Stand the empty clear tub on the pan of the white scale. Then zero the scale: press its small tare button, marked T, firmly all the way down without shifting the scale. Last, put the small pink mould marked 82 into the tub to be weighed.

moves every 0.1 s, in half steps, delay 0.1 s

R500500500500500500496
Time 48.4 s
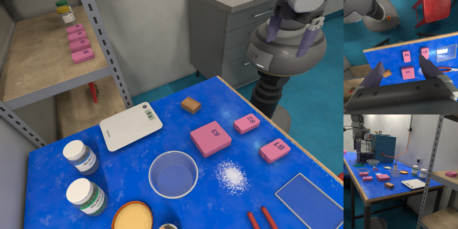C547 R573573377500600500544500410094e601466440

R485506494498498501500
R463514482496496505489
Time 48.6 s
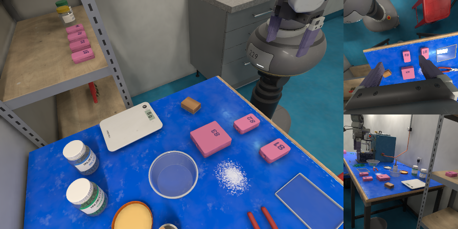C547 R573574377500600500544500410090e601466440

R434526470490494507500
R411536457487492509493
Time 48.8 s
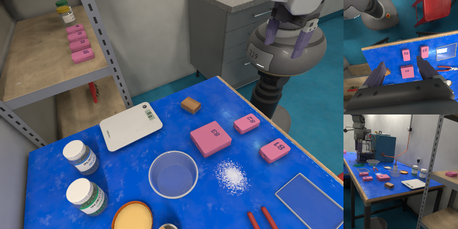C547 R566577373498600497546498411076e598468438

R397540453483492511500
R390544448483492514493
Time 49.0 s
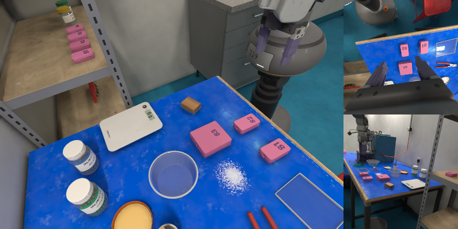C547 R559579370496600493548496412076e593470434

R388544449483490514500
R387544447483490514493
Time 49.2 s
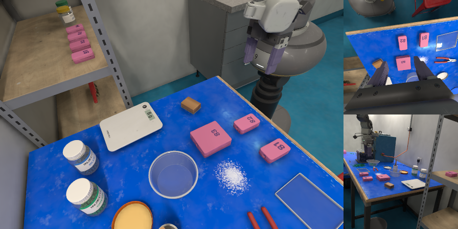C547 R547584364491599487551493415062e587473430

R386544448483490514500
R387542447483492514493
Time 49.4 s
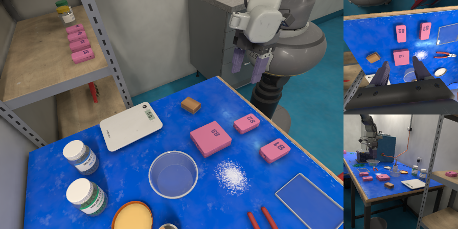C547 R539587360489598483554492416062e581477427

R389542446483490514500
R389542446483490514493
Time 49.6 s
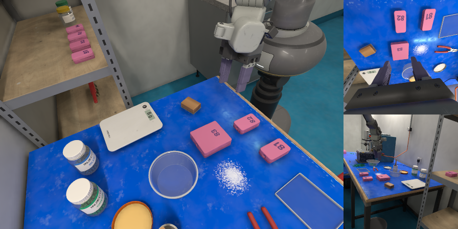C547 R529591355486596478556490418055e575482424

R388542449481490515500
R388542449481490515493
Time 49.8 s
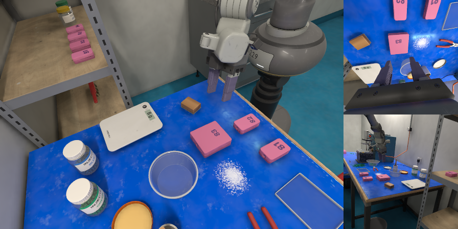C547 R519595351483595472559488420048e568488422

R388542449481490515500
R389544446483492514494
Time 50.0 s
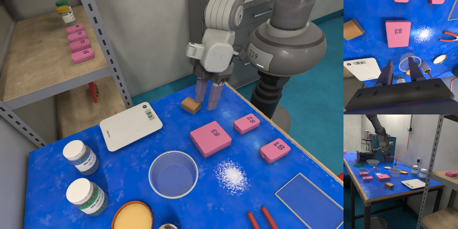C547 R509599346480592467562486423041e562494420

R393548444483492514500
R396552443484492513496
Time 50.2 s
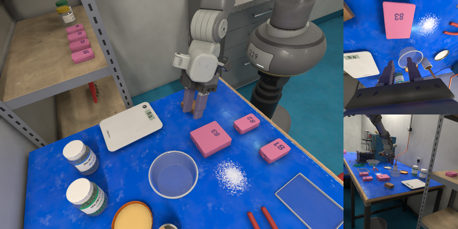C547 R497605340477589461565484426031e555502419

R402558444483492511500
R409562442485492510500
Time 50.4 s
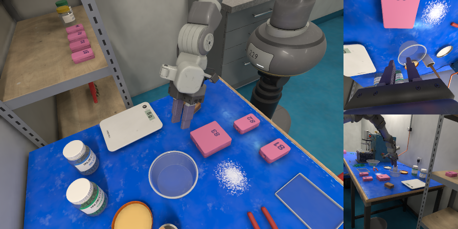C547 R491609336476587457567484428031e549512417

R427562449489494508500
R448558458
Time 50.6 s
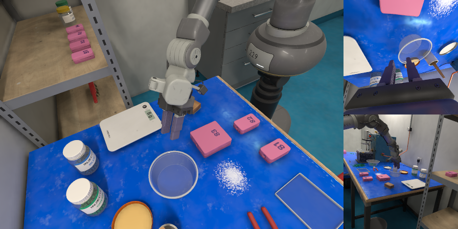C547 R482616330474585454569483430031e545523415

R471542472
hold
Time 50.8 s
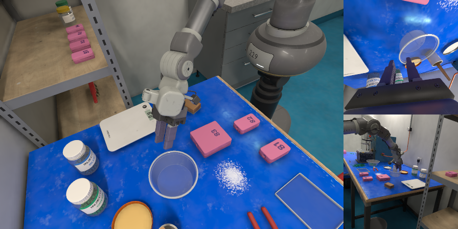C547 R480619328474584453570483430031e543530413

R497504495
hold
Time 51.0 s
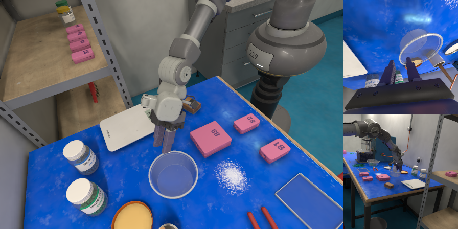C547 R480620328474584453570483430031e543531413

R500500500498500501500
hold
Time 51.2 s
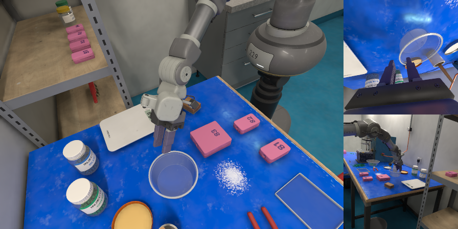C547 R480620328474584453570483430031e543531413

R500498500
hold
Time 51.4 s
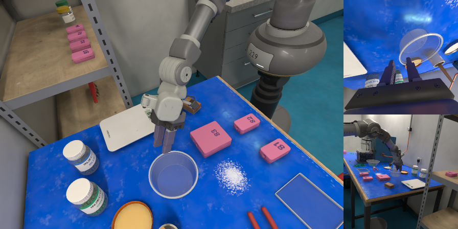C547 R480620328474584452570482431031e543531413

hold
hold
R501498497
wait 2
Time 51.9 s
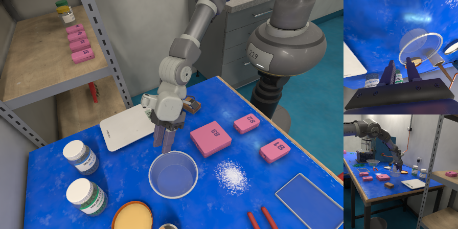C547 R480620327474584452570482431031e543531413

R501498502
hold
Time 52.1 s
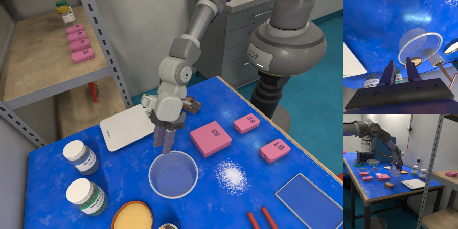C547 R480620327474584452570482431031e543531413

hold
R495514491
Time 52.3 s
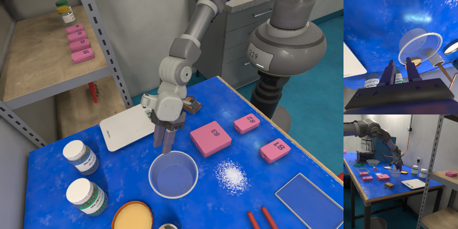C547 R480620327474584452570482431031e543531413

R489528483
R485542476
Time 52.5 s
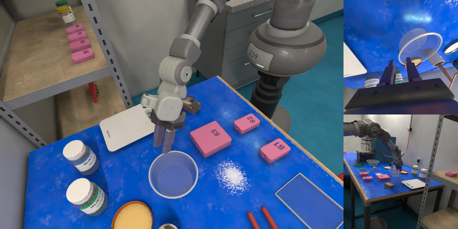C547 R479621327474584452570482431031e543534412

R485542476500500500497
R488540477
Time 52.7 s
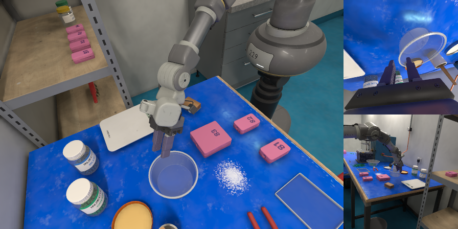C547 R478625324474584452570482431031e543541410

R489534479
R492522486
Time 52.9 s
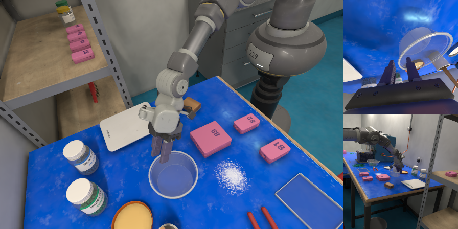C547 R477628322474584452570482431031e544547408

R497508495499500503497
hold
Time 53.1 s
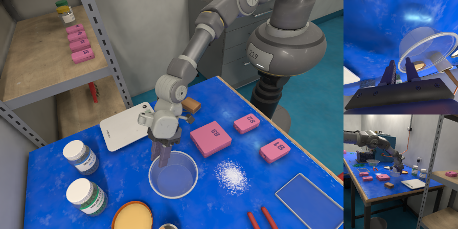C547 R476630321474584452570482431025e544549407

R499500503500500500497
hold
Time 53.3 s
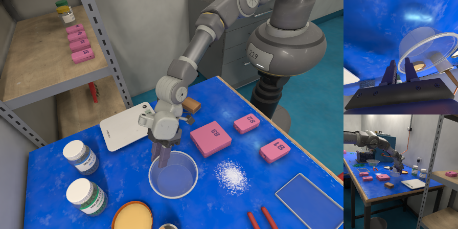C547 R476630321473584452570483431022e544549407

R500500500500500500497
hold
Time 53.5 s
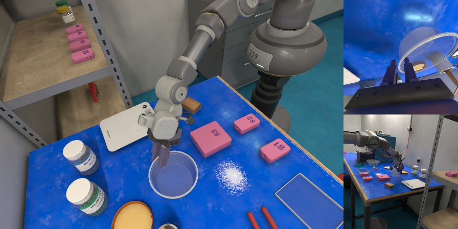C547 R476631321474584452570483431019e544549407

R502498499500500500497
hold
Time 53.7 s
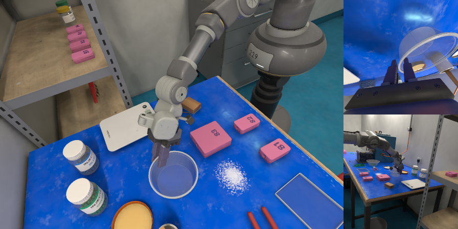C547 R476631321473584452570483431016e544549407

R500498500500500500497
hold
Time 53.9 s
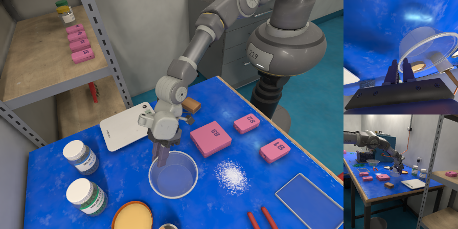C547 R476630321474584452570483431013e544549407

R501500502500500500497
hold
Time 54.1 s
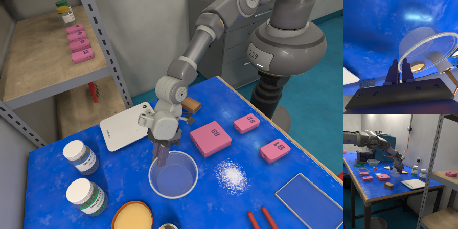C547 R476630321473584452570483431010e544549407

R500500500500500500497
hold
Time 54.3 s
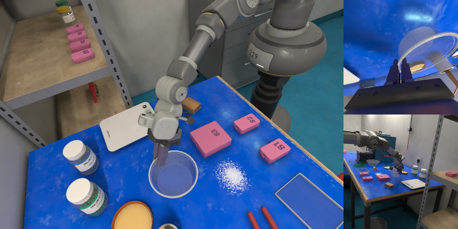C547 R476631321474584452570483431007e544549407

R500494500
R500476500
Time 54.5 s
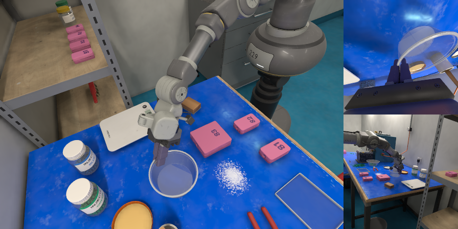C547 R476630321474584452570483431007e544549407

R500454500
R500434500
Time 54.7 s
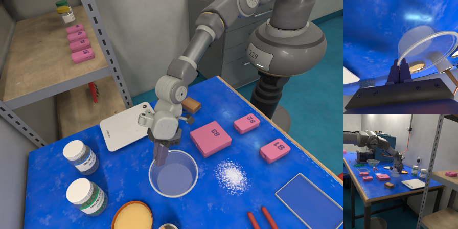C547 R476628321473584452570483431007e544546407

R501432502
R500450500
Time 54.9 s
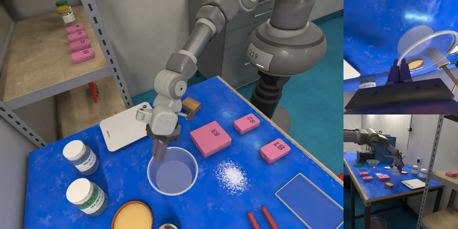C547 R476621321473584452570483431007e544542408

hold
hold
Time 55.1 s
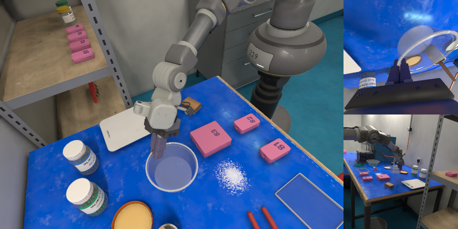C547 R476618321473584452570483431007e545540408

hold
hold
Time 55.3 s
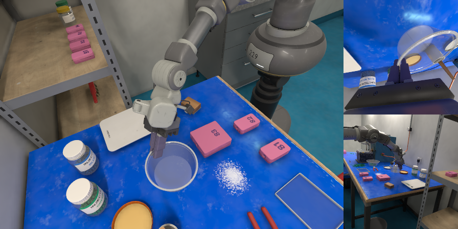C547 R476618321473584452570483431007e545540408

hold
hold
R501500502
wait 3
R486498524498504501500
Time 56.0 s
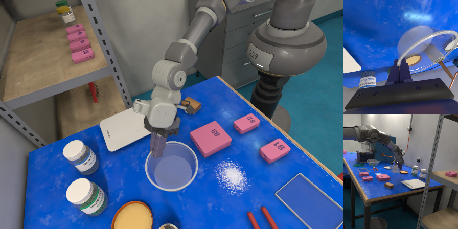C547 R476618321473584452570483431007e545540408

R468498549497510499500
R446496581497514499500
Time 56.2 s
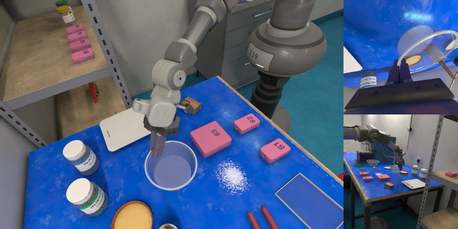C547 R472618326472583452567482428007e543538410

R433496600497518499500
R428496610497518499500
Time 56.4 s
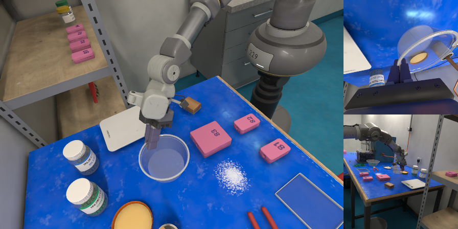C547 R468618333470583453565482426007e541536415

R427496613497520499500
R427496613499520498500
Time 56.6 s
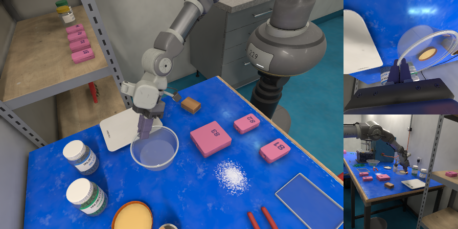C547 R459618345467583455559480421007e538534421

R426496611499520498500
R425496613497518499500
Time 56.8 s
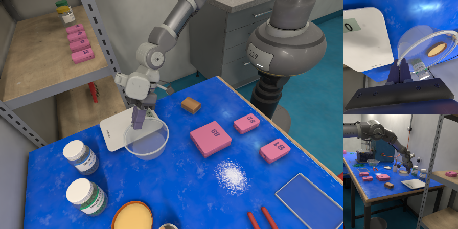C547 R453617355465583456554480418007e535533426

R425498613497518499500
R427500613497520499500
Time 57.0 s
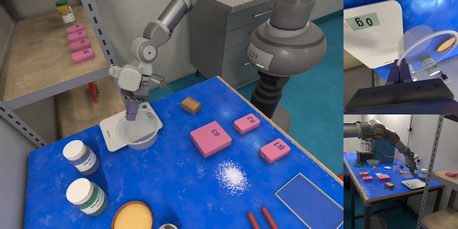C547 R447617363463582457550479416007e533534432

R431506603497518499500
R447528579499514498500
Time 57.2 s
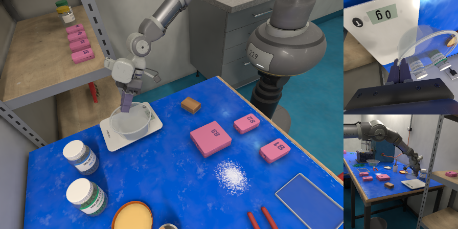C547 R441617373461582459545478413007e531536437

R466546550500510500500
R485550522
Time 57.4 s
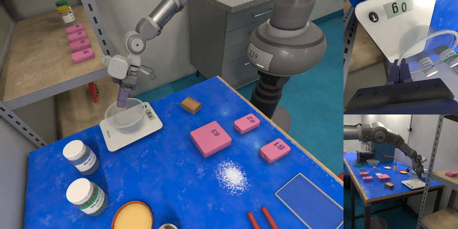C547 R437621378460582460542477412007e530540439

R495540507499502503525
R501522502
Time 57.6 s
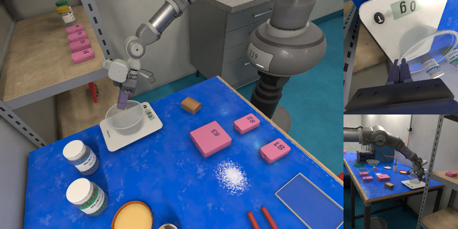C547 R436626379459582460541478412007e529543439

hold
hold
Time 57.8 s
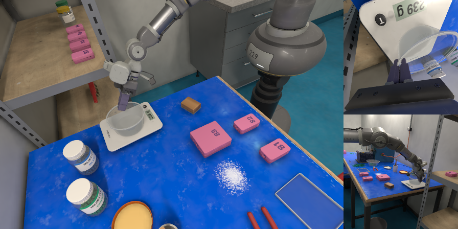C547 R436626379458582460541478412007e529543439

R502504499
hold
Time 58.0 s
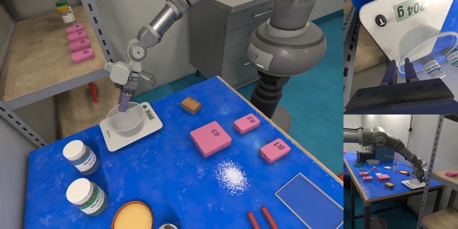C547 R436627379459582460541478412032e529544439

hold
hold
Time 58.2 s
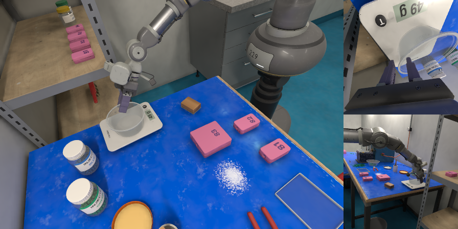C547 R436627379459582460541478412032e529544439

R507474505
R516448512502500499500
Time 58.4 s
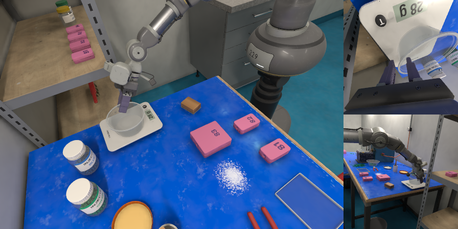C547 R437626379459582460541478412032e529543439

R529424525506500499500e513404525
R546424534513500500479
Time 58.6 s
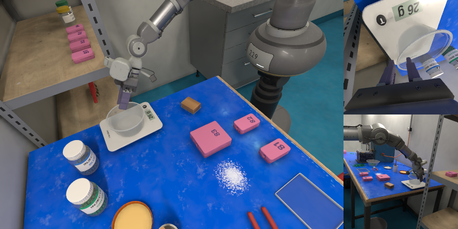C547 R440618382459583462541479411032e530534441

R567452543525500500500
R580488547534500500468
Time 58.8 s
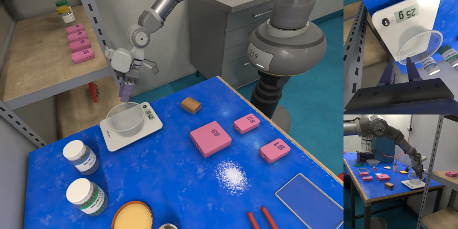C547 R444614385458584466541484410032e533524442

R571540539534500500500
R551574527527502499500
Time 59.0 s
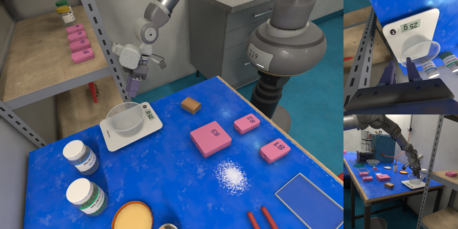C547 R452617389458588477541496409011e537517438

R526584511
R509570500
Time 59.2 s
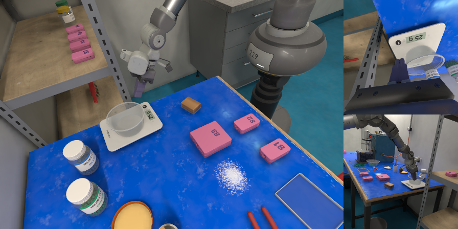C547 R454624390458589480541499409000e537519433

R501540497503500501500
hold
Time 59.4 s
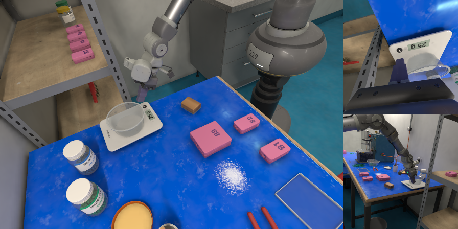C547 R454629390458589481541500409000e537522432

R502504499
hold
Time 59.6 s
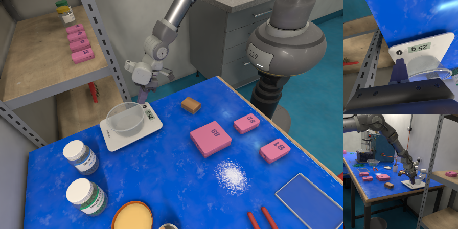C547 R454629390458589481541500409000e537523431

hold
R500514500
R500526500
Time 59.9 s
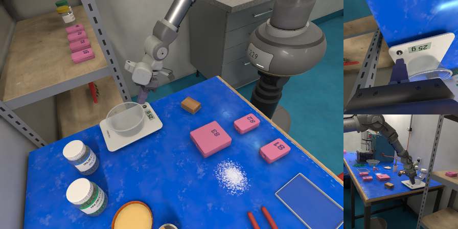C547 R454629390458589481541500409000e537523431

R500532500
R500528500
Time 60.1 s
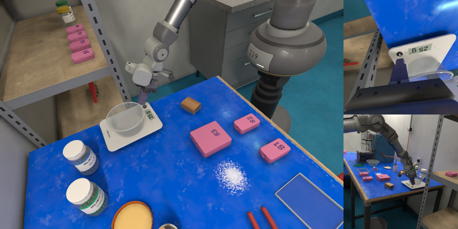C547 R454632390458589481541500409000e536525430

R500522500
R497520499
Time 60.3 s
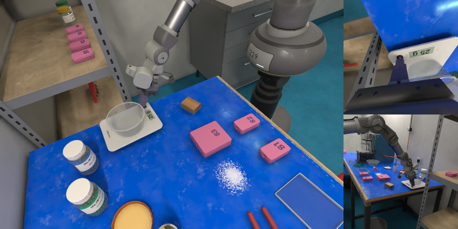C547 R454635390458589481541500409000e535527430

R497516499
hold
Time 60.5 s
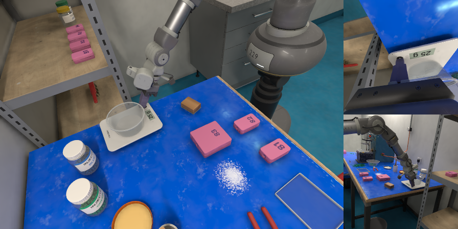C547 R454635390458589481541500409000e535527430

hold
R506490499
R518466495499500498510
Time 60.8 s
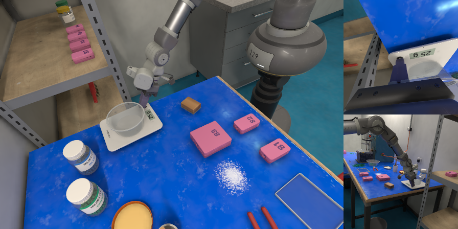C547 R454635390458589481541500409000e536527430

R550442487500500500507
R579432478500500500511
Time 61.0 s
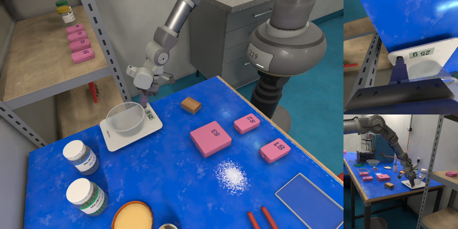C547 R456632389458589481541500409000e538521430

R605450471500498500500
R617472468500498500512
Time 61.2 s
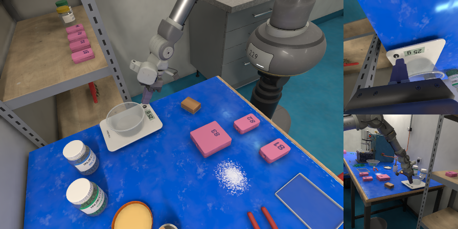C547 R466625386458589481541500409009e543513427

R626490468
R627496465499500503514
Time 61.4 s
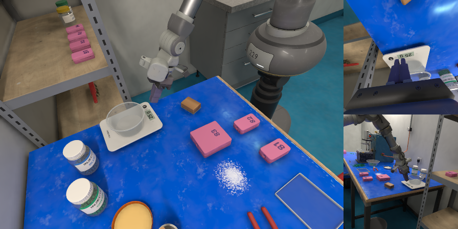C547 R474624384458588480542500409020e550507422

R628498467
R628500467499498503509
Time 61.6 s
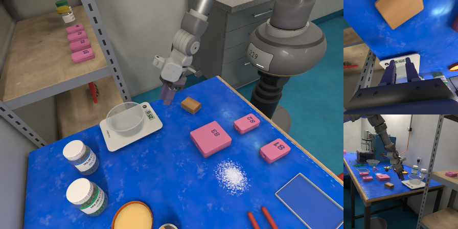C547 R485623381457588480542500409028e557503416

R628500467
R626500468500498500508
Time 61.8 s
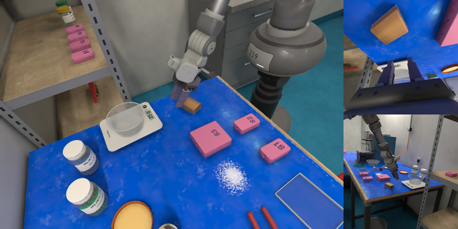C547 R497623379456588479542500409037e565500410

R625500466501500502500
R626500468501500502509
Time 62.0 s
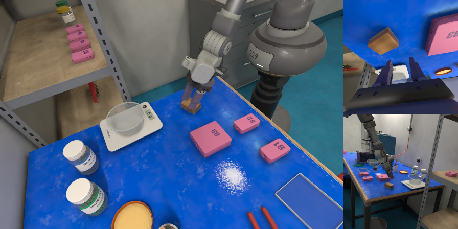C547 R508623376456587479543500410045e574498404

R627500465499500503500
R626500468499498503508
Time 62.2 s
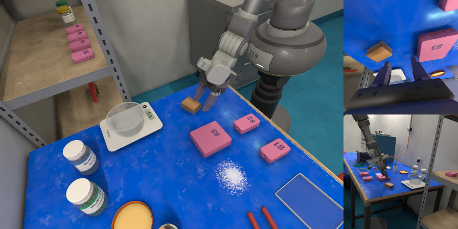C547 R519623373455587479543500410054e584497399

R624500469
R624500469501498502508
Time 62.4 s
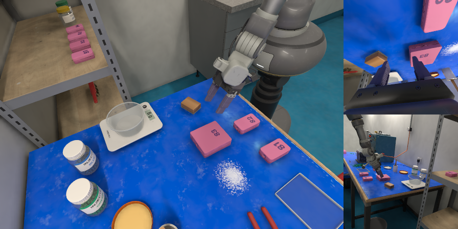C547 R530623370455586478543500410062e594496396

R623502467
R616506467498500501504
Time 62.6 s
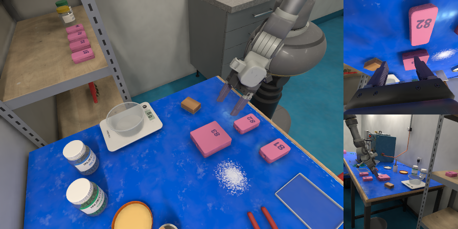C547 R542623367454586478544500410070e605496393

R589518470498500501500
R557528476
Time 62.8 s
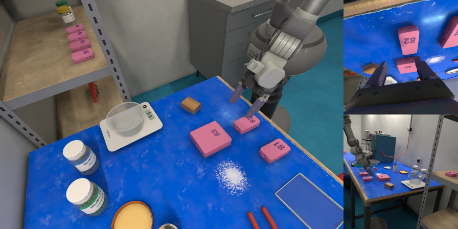C547 R554624364454586477544500410074e614497391

R525524484
hold
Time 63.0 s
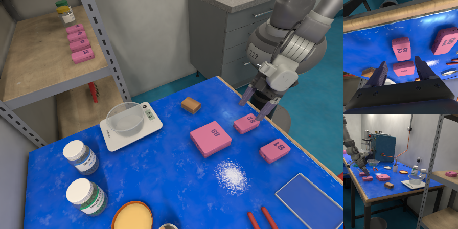C547 R556627362454586477544500410074e617500389

R502502499
R500500500
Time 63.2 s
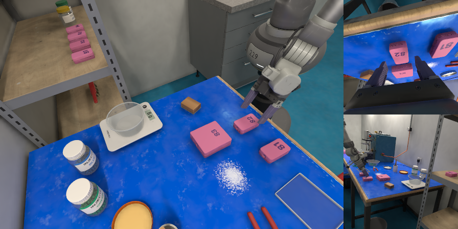C547 R557627362454586477544500410074e617500389

hold
R497502499
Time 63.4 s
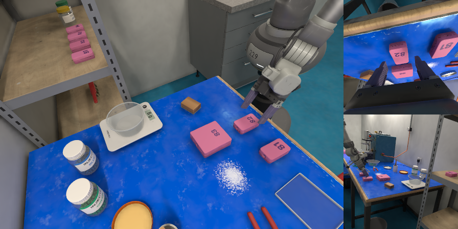C547 R557628362454586477544500410074e617500388

R491514496
R485528492
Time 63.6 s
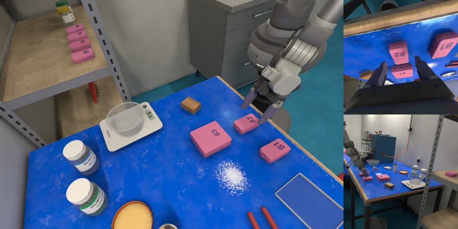C547 R557628361454586477544500410074e616501388

R479540491
R478542489
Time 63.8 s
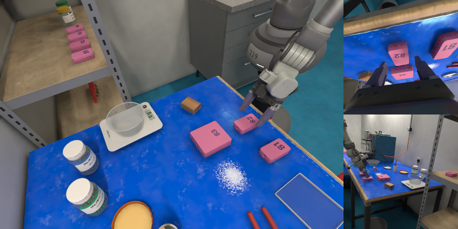C547 R555632360454586477544500410074e614504386

R477538492
R482532492
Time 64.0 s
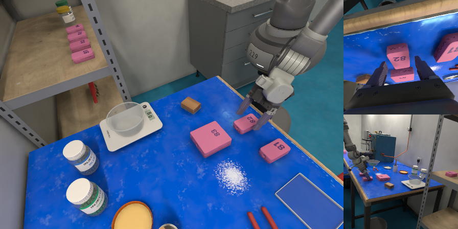C547 R553636359454586478544500410074e612507384

R488520495
hold
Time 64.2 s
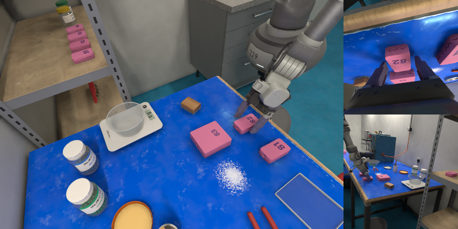C547 R551638359454586478544500410074e610510383

hold
R500500500500498500471
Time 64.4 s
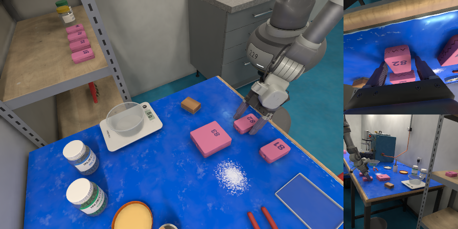C547 R551638359454586477544500410074e610510383

hold
hold
hold
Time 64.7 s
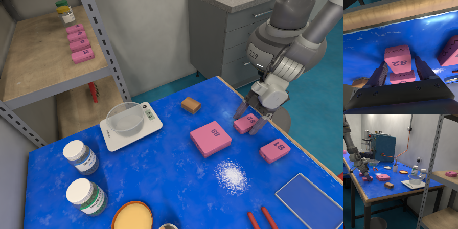C547 R551638359454586477544500410071e609510383

hold
hold
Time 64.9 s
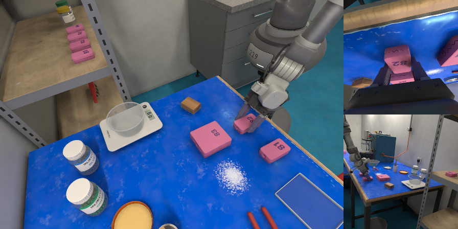C547 R551638359454586477544500410052e609510383

R500494500
R500476500500500500492
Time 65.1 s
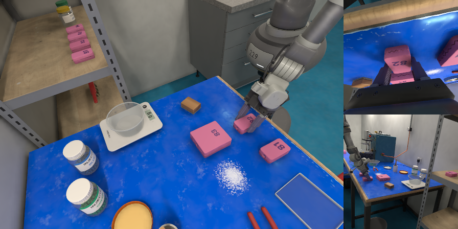C547 R551638359454586477544500410052e609510383

R500454500
R501434502
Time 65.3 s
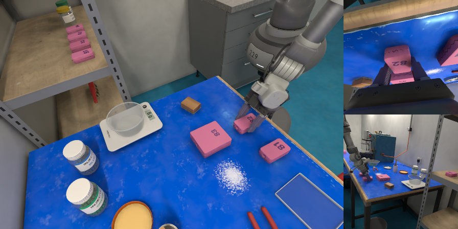C547 R551636359454586477545500410052e610507384

R501430502
R501450502
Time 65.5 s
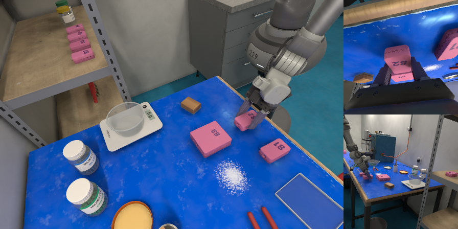C547 R551629359454586477545500410052e611502388

hold
hold
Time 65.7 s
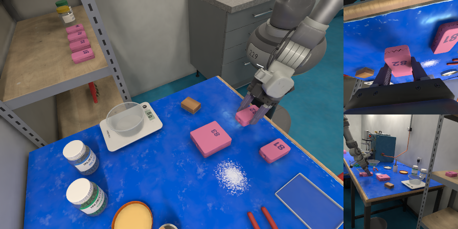C547 R551626359454586477545500410052e612499389

hold
hold
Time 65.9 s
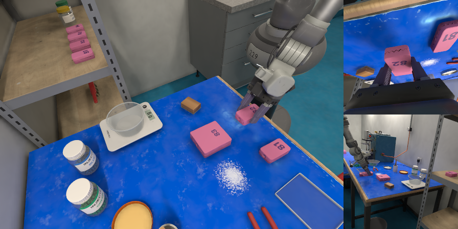C547 R551626359454586477544500410052e612500389

R480482502
R456464503
R428444505
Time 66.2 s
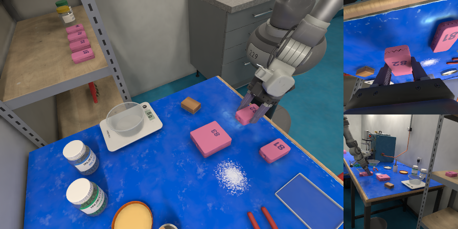C547 R548623359454586477544500410052e610498391

R408438507
R394440505
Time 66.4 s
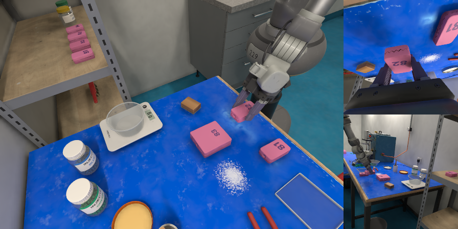C547 R541618359454586477545500410052e605494394

R386446507498498501500
R381458508
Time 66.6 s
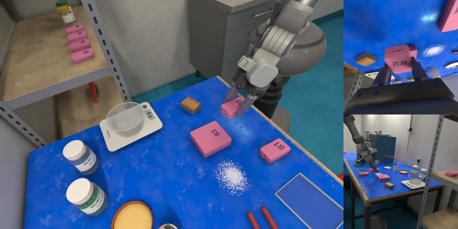C547 R530613360454586477545500411052e597492398

R378468509
R375480509501498502500
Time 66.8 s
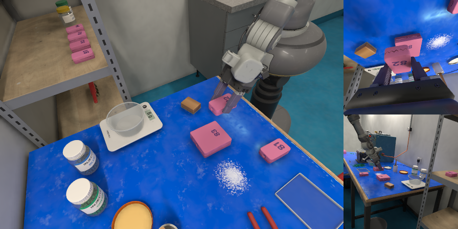C547 R520610360454586476545500411050e589492401

R375488509
R375494509
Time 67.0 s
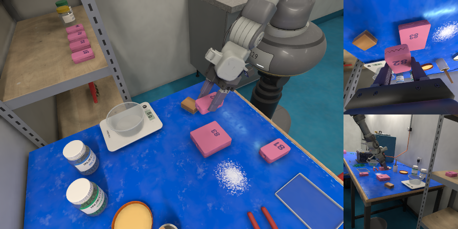C547 R511609361454586477546500411050e581493404

R374496507498498501500
R374498507
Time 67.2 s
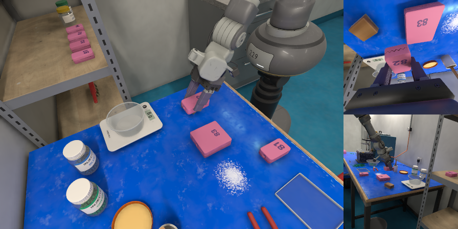C547 R500609361454586477546501411050e572496407

R374498507
R375498509498498501500
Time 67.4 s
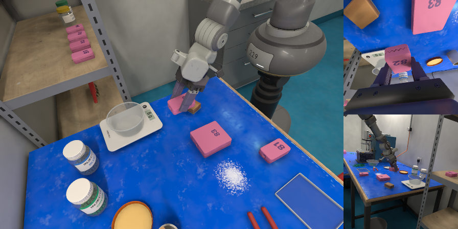C547 R485609362455586477547500411050e564501410

R375498509
R374498507498498501500
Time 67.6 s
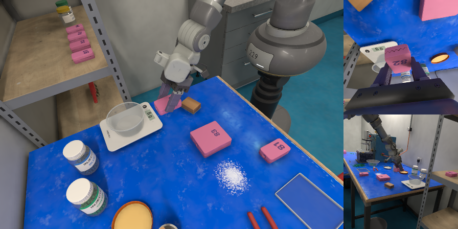C547 R477609363455586476547500412050e557506413

R376500506498498501500
R376504506498496501500
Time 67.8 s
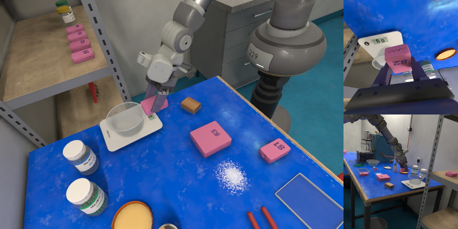C547 R465609363455586476547500412050e550513416

R382512505
R400534504
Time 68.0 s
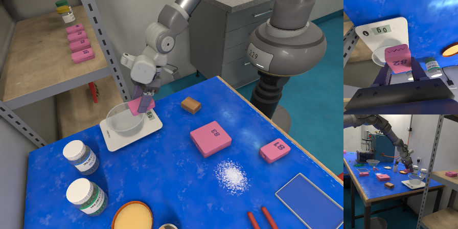C547 R451609364456586475548500412050e543522418

R426560502
R457580501
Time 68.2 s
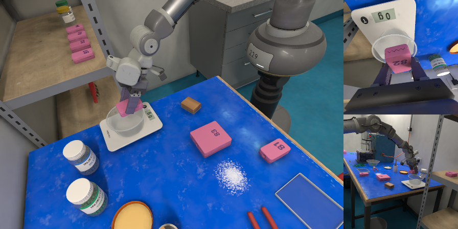C547 R445612365456586475548500413050e539534419

R480586497
R495578496
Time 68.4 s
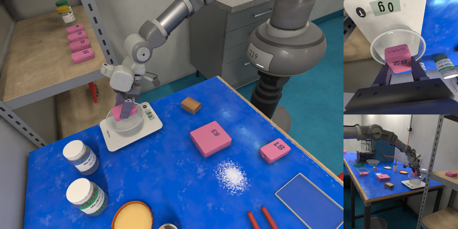C547 R441620365456586475548500413050e537543419

R503566496
R504550498
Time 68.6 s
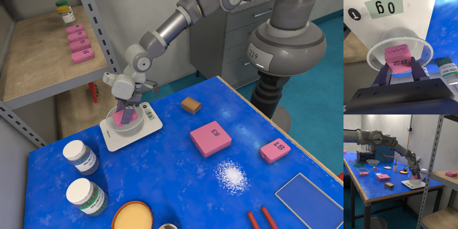C547 R441628365455586475549500413050e537549419

R504536498500500500510
R502522499500500500508
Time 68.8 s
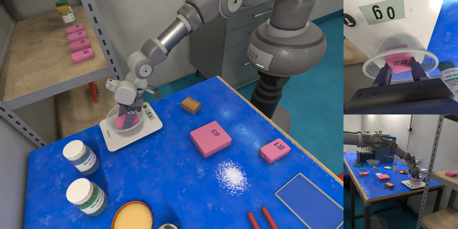C547 R441631365455586475549500413050e537552419

hold
hold
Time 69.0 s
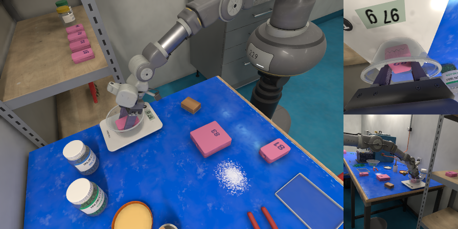C547 R441632365455586475548500413050e537553419

hold
hold
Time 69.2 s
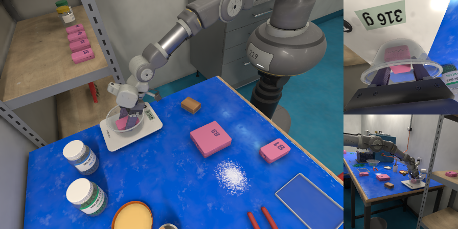C547 R441633365455586475549500413058e537554419

hold
hold
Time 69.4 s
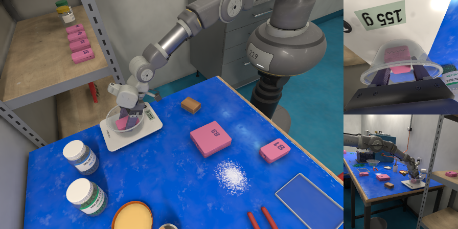C547 R441633365455586475549500413058e537554418

R505470502
R508440502500500500503
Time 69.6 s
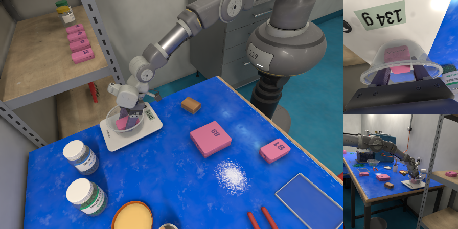C547 R441632365455586475549500413058e537552418

R513402507
R522386511500500500523
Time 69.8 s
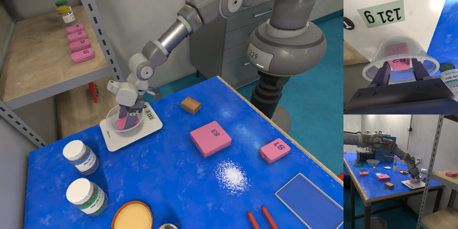C547 R442627365455586475549500413058e537543419

R539382522
R556392531502500499513e534352529
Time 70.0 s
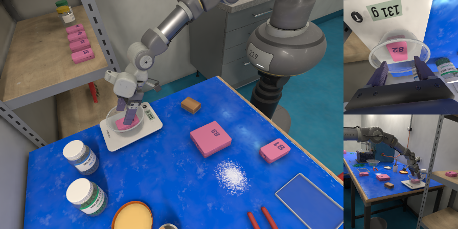C547 R444616366455585475549500413081e539530420

R559414534e537374530
R552436529e532406526
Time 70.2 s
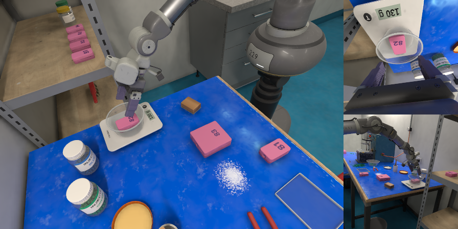C547 R450605370454585475549500413094e543518423

R533464519e522446515
Re511476508
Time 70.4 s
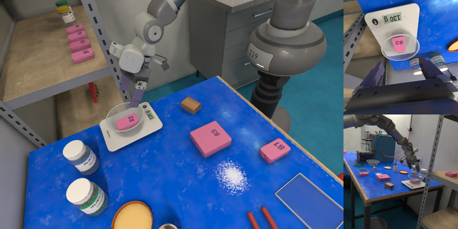C547 R454601372454585475549500413094e545511424

hold
hold
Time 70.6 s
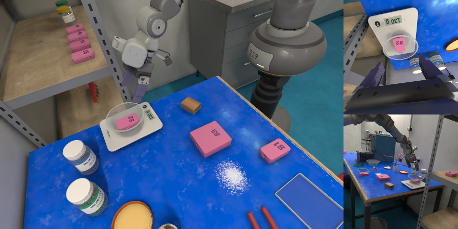C547 R454601372455586475549500413094e545511425

hold
hold
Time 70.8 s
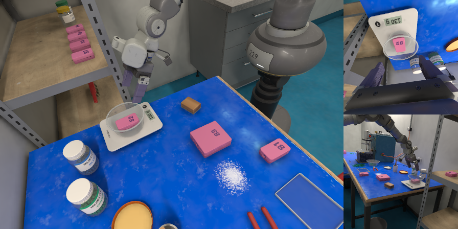C547 R454601372455586475549500413094e545511425

hold
hold
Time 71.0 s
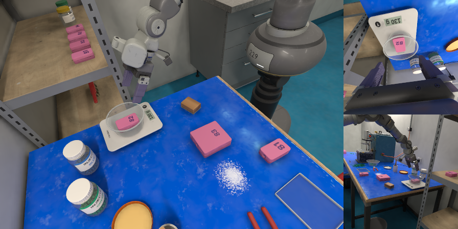C547 R454601372455586475549500413094e545511425

hold
hold
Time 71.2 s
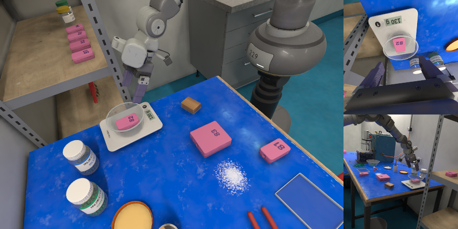C547 R454601372455586475549500413094e545511425

hold
hold
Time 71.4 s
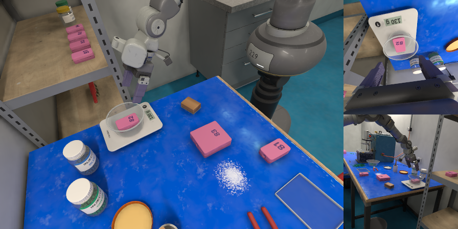C547 R454601372455586475549500413094e545511425

done
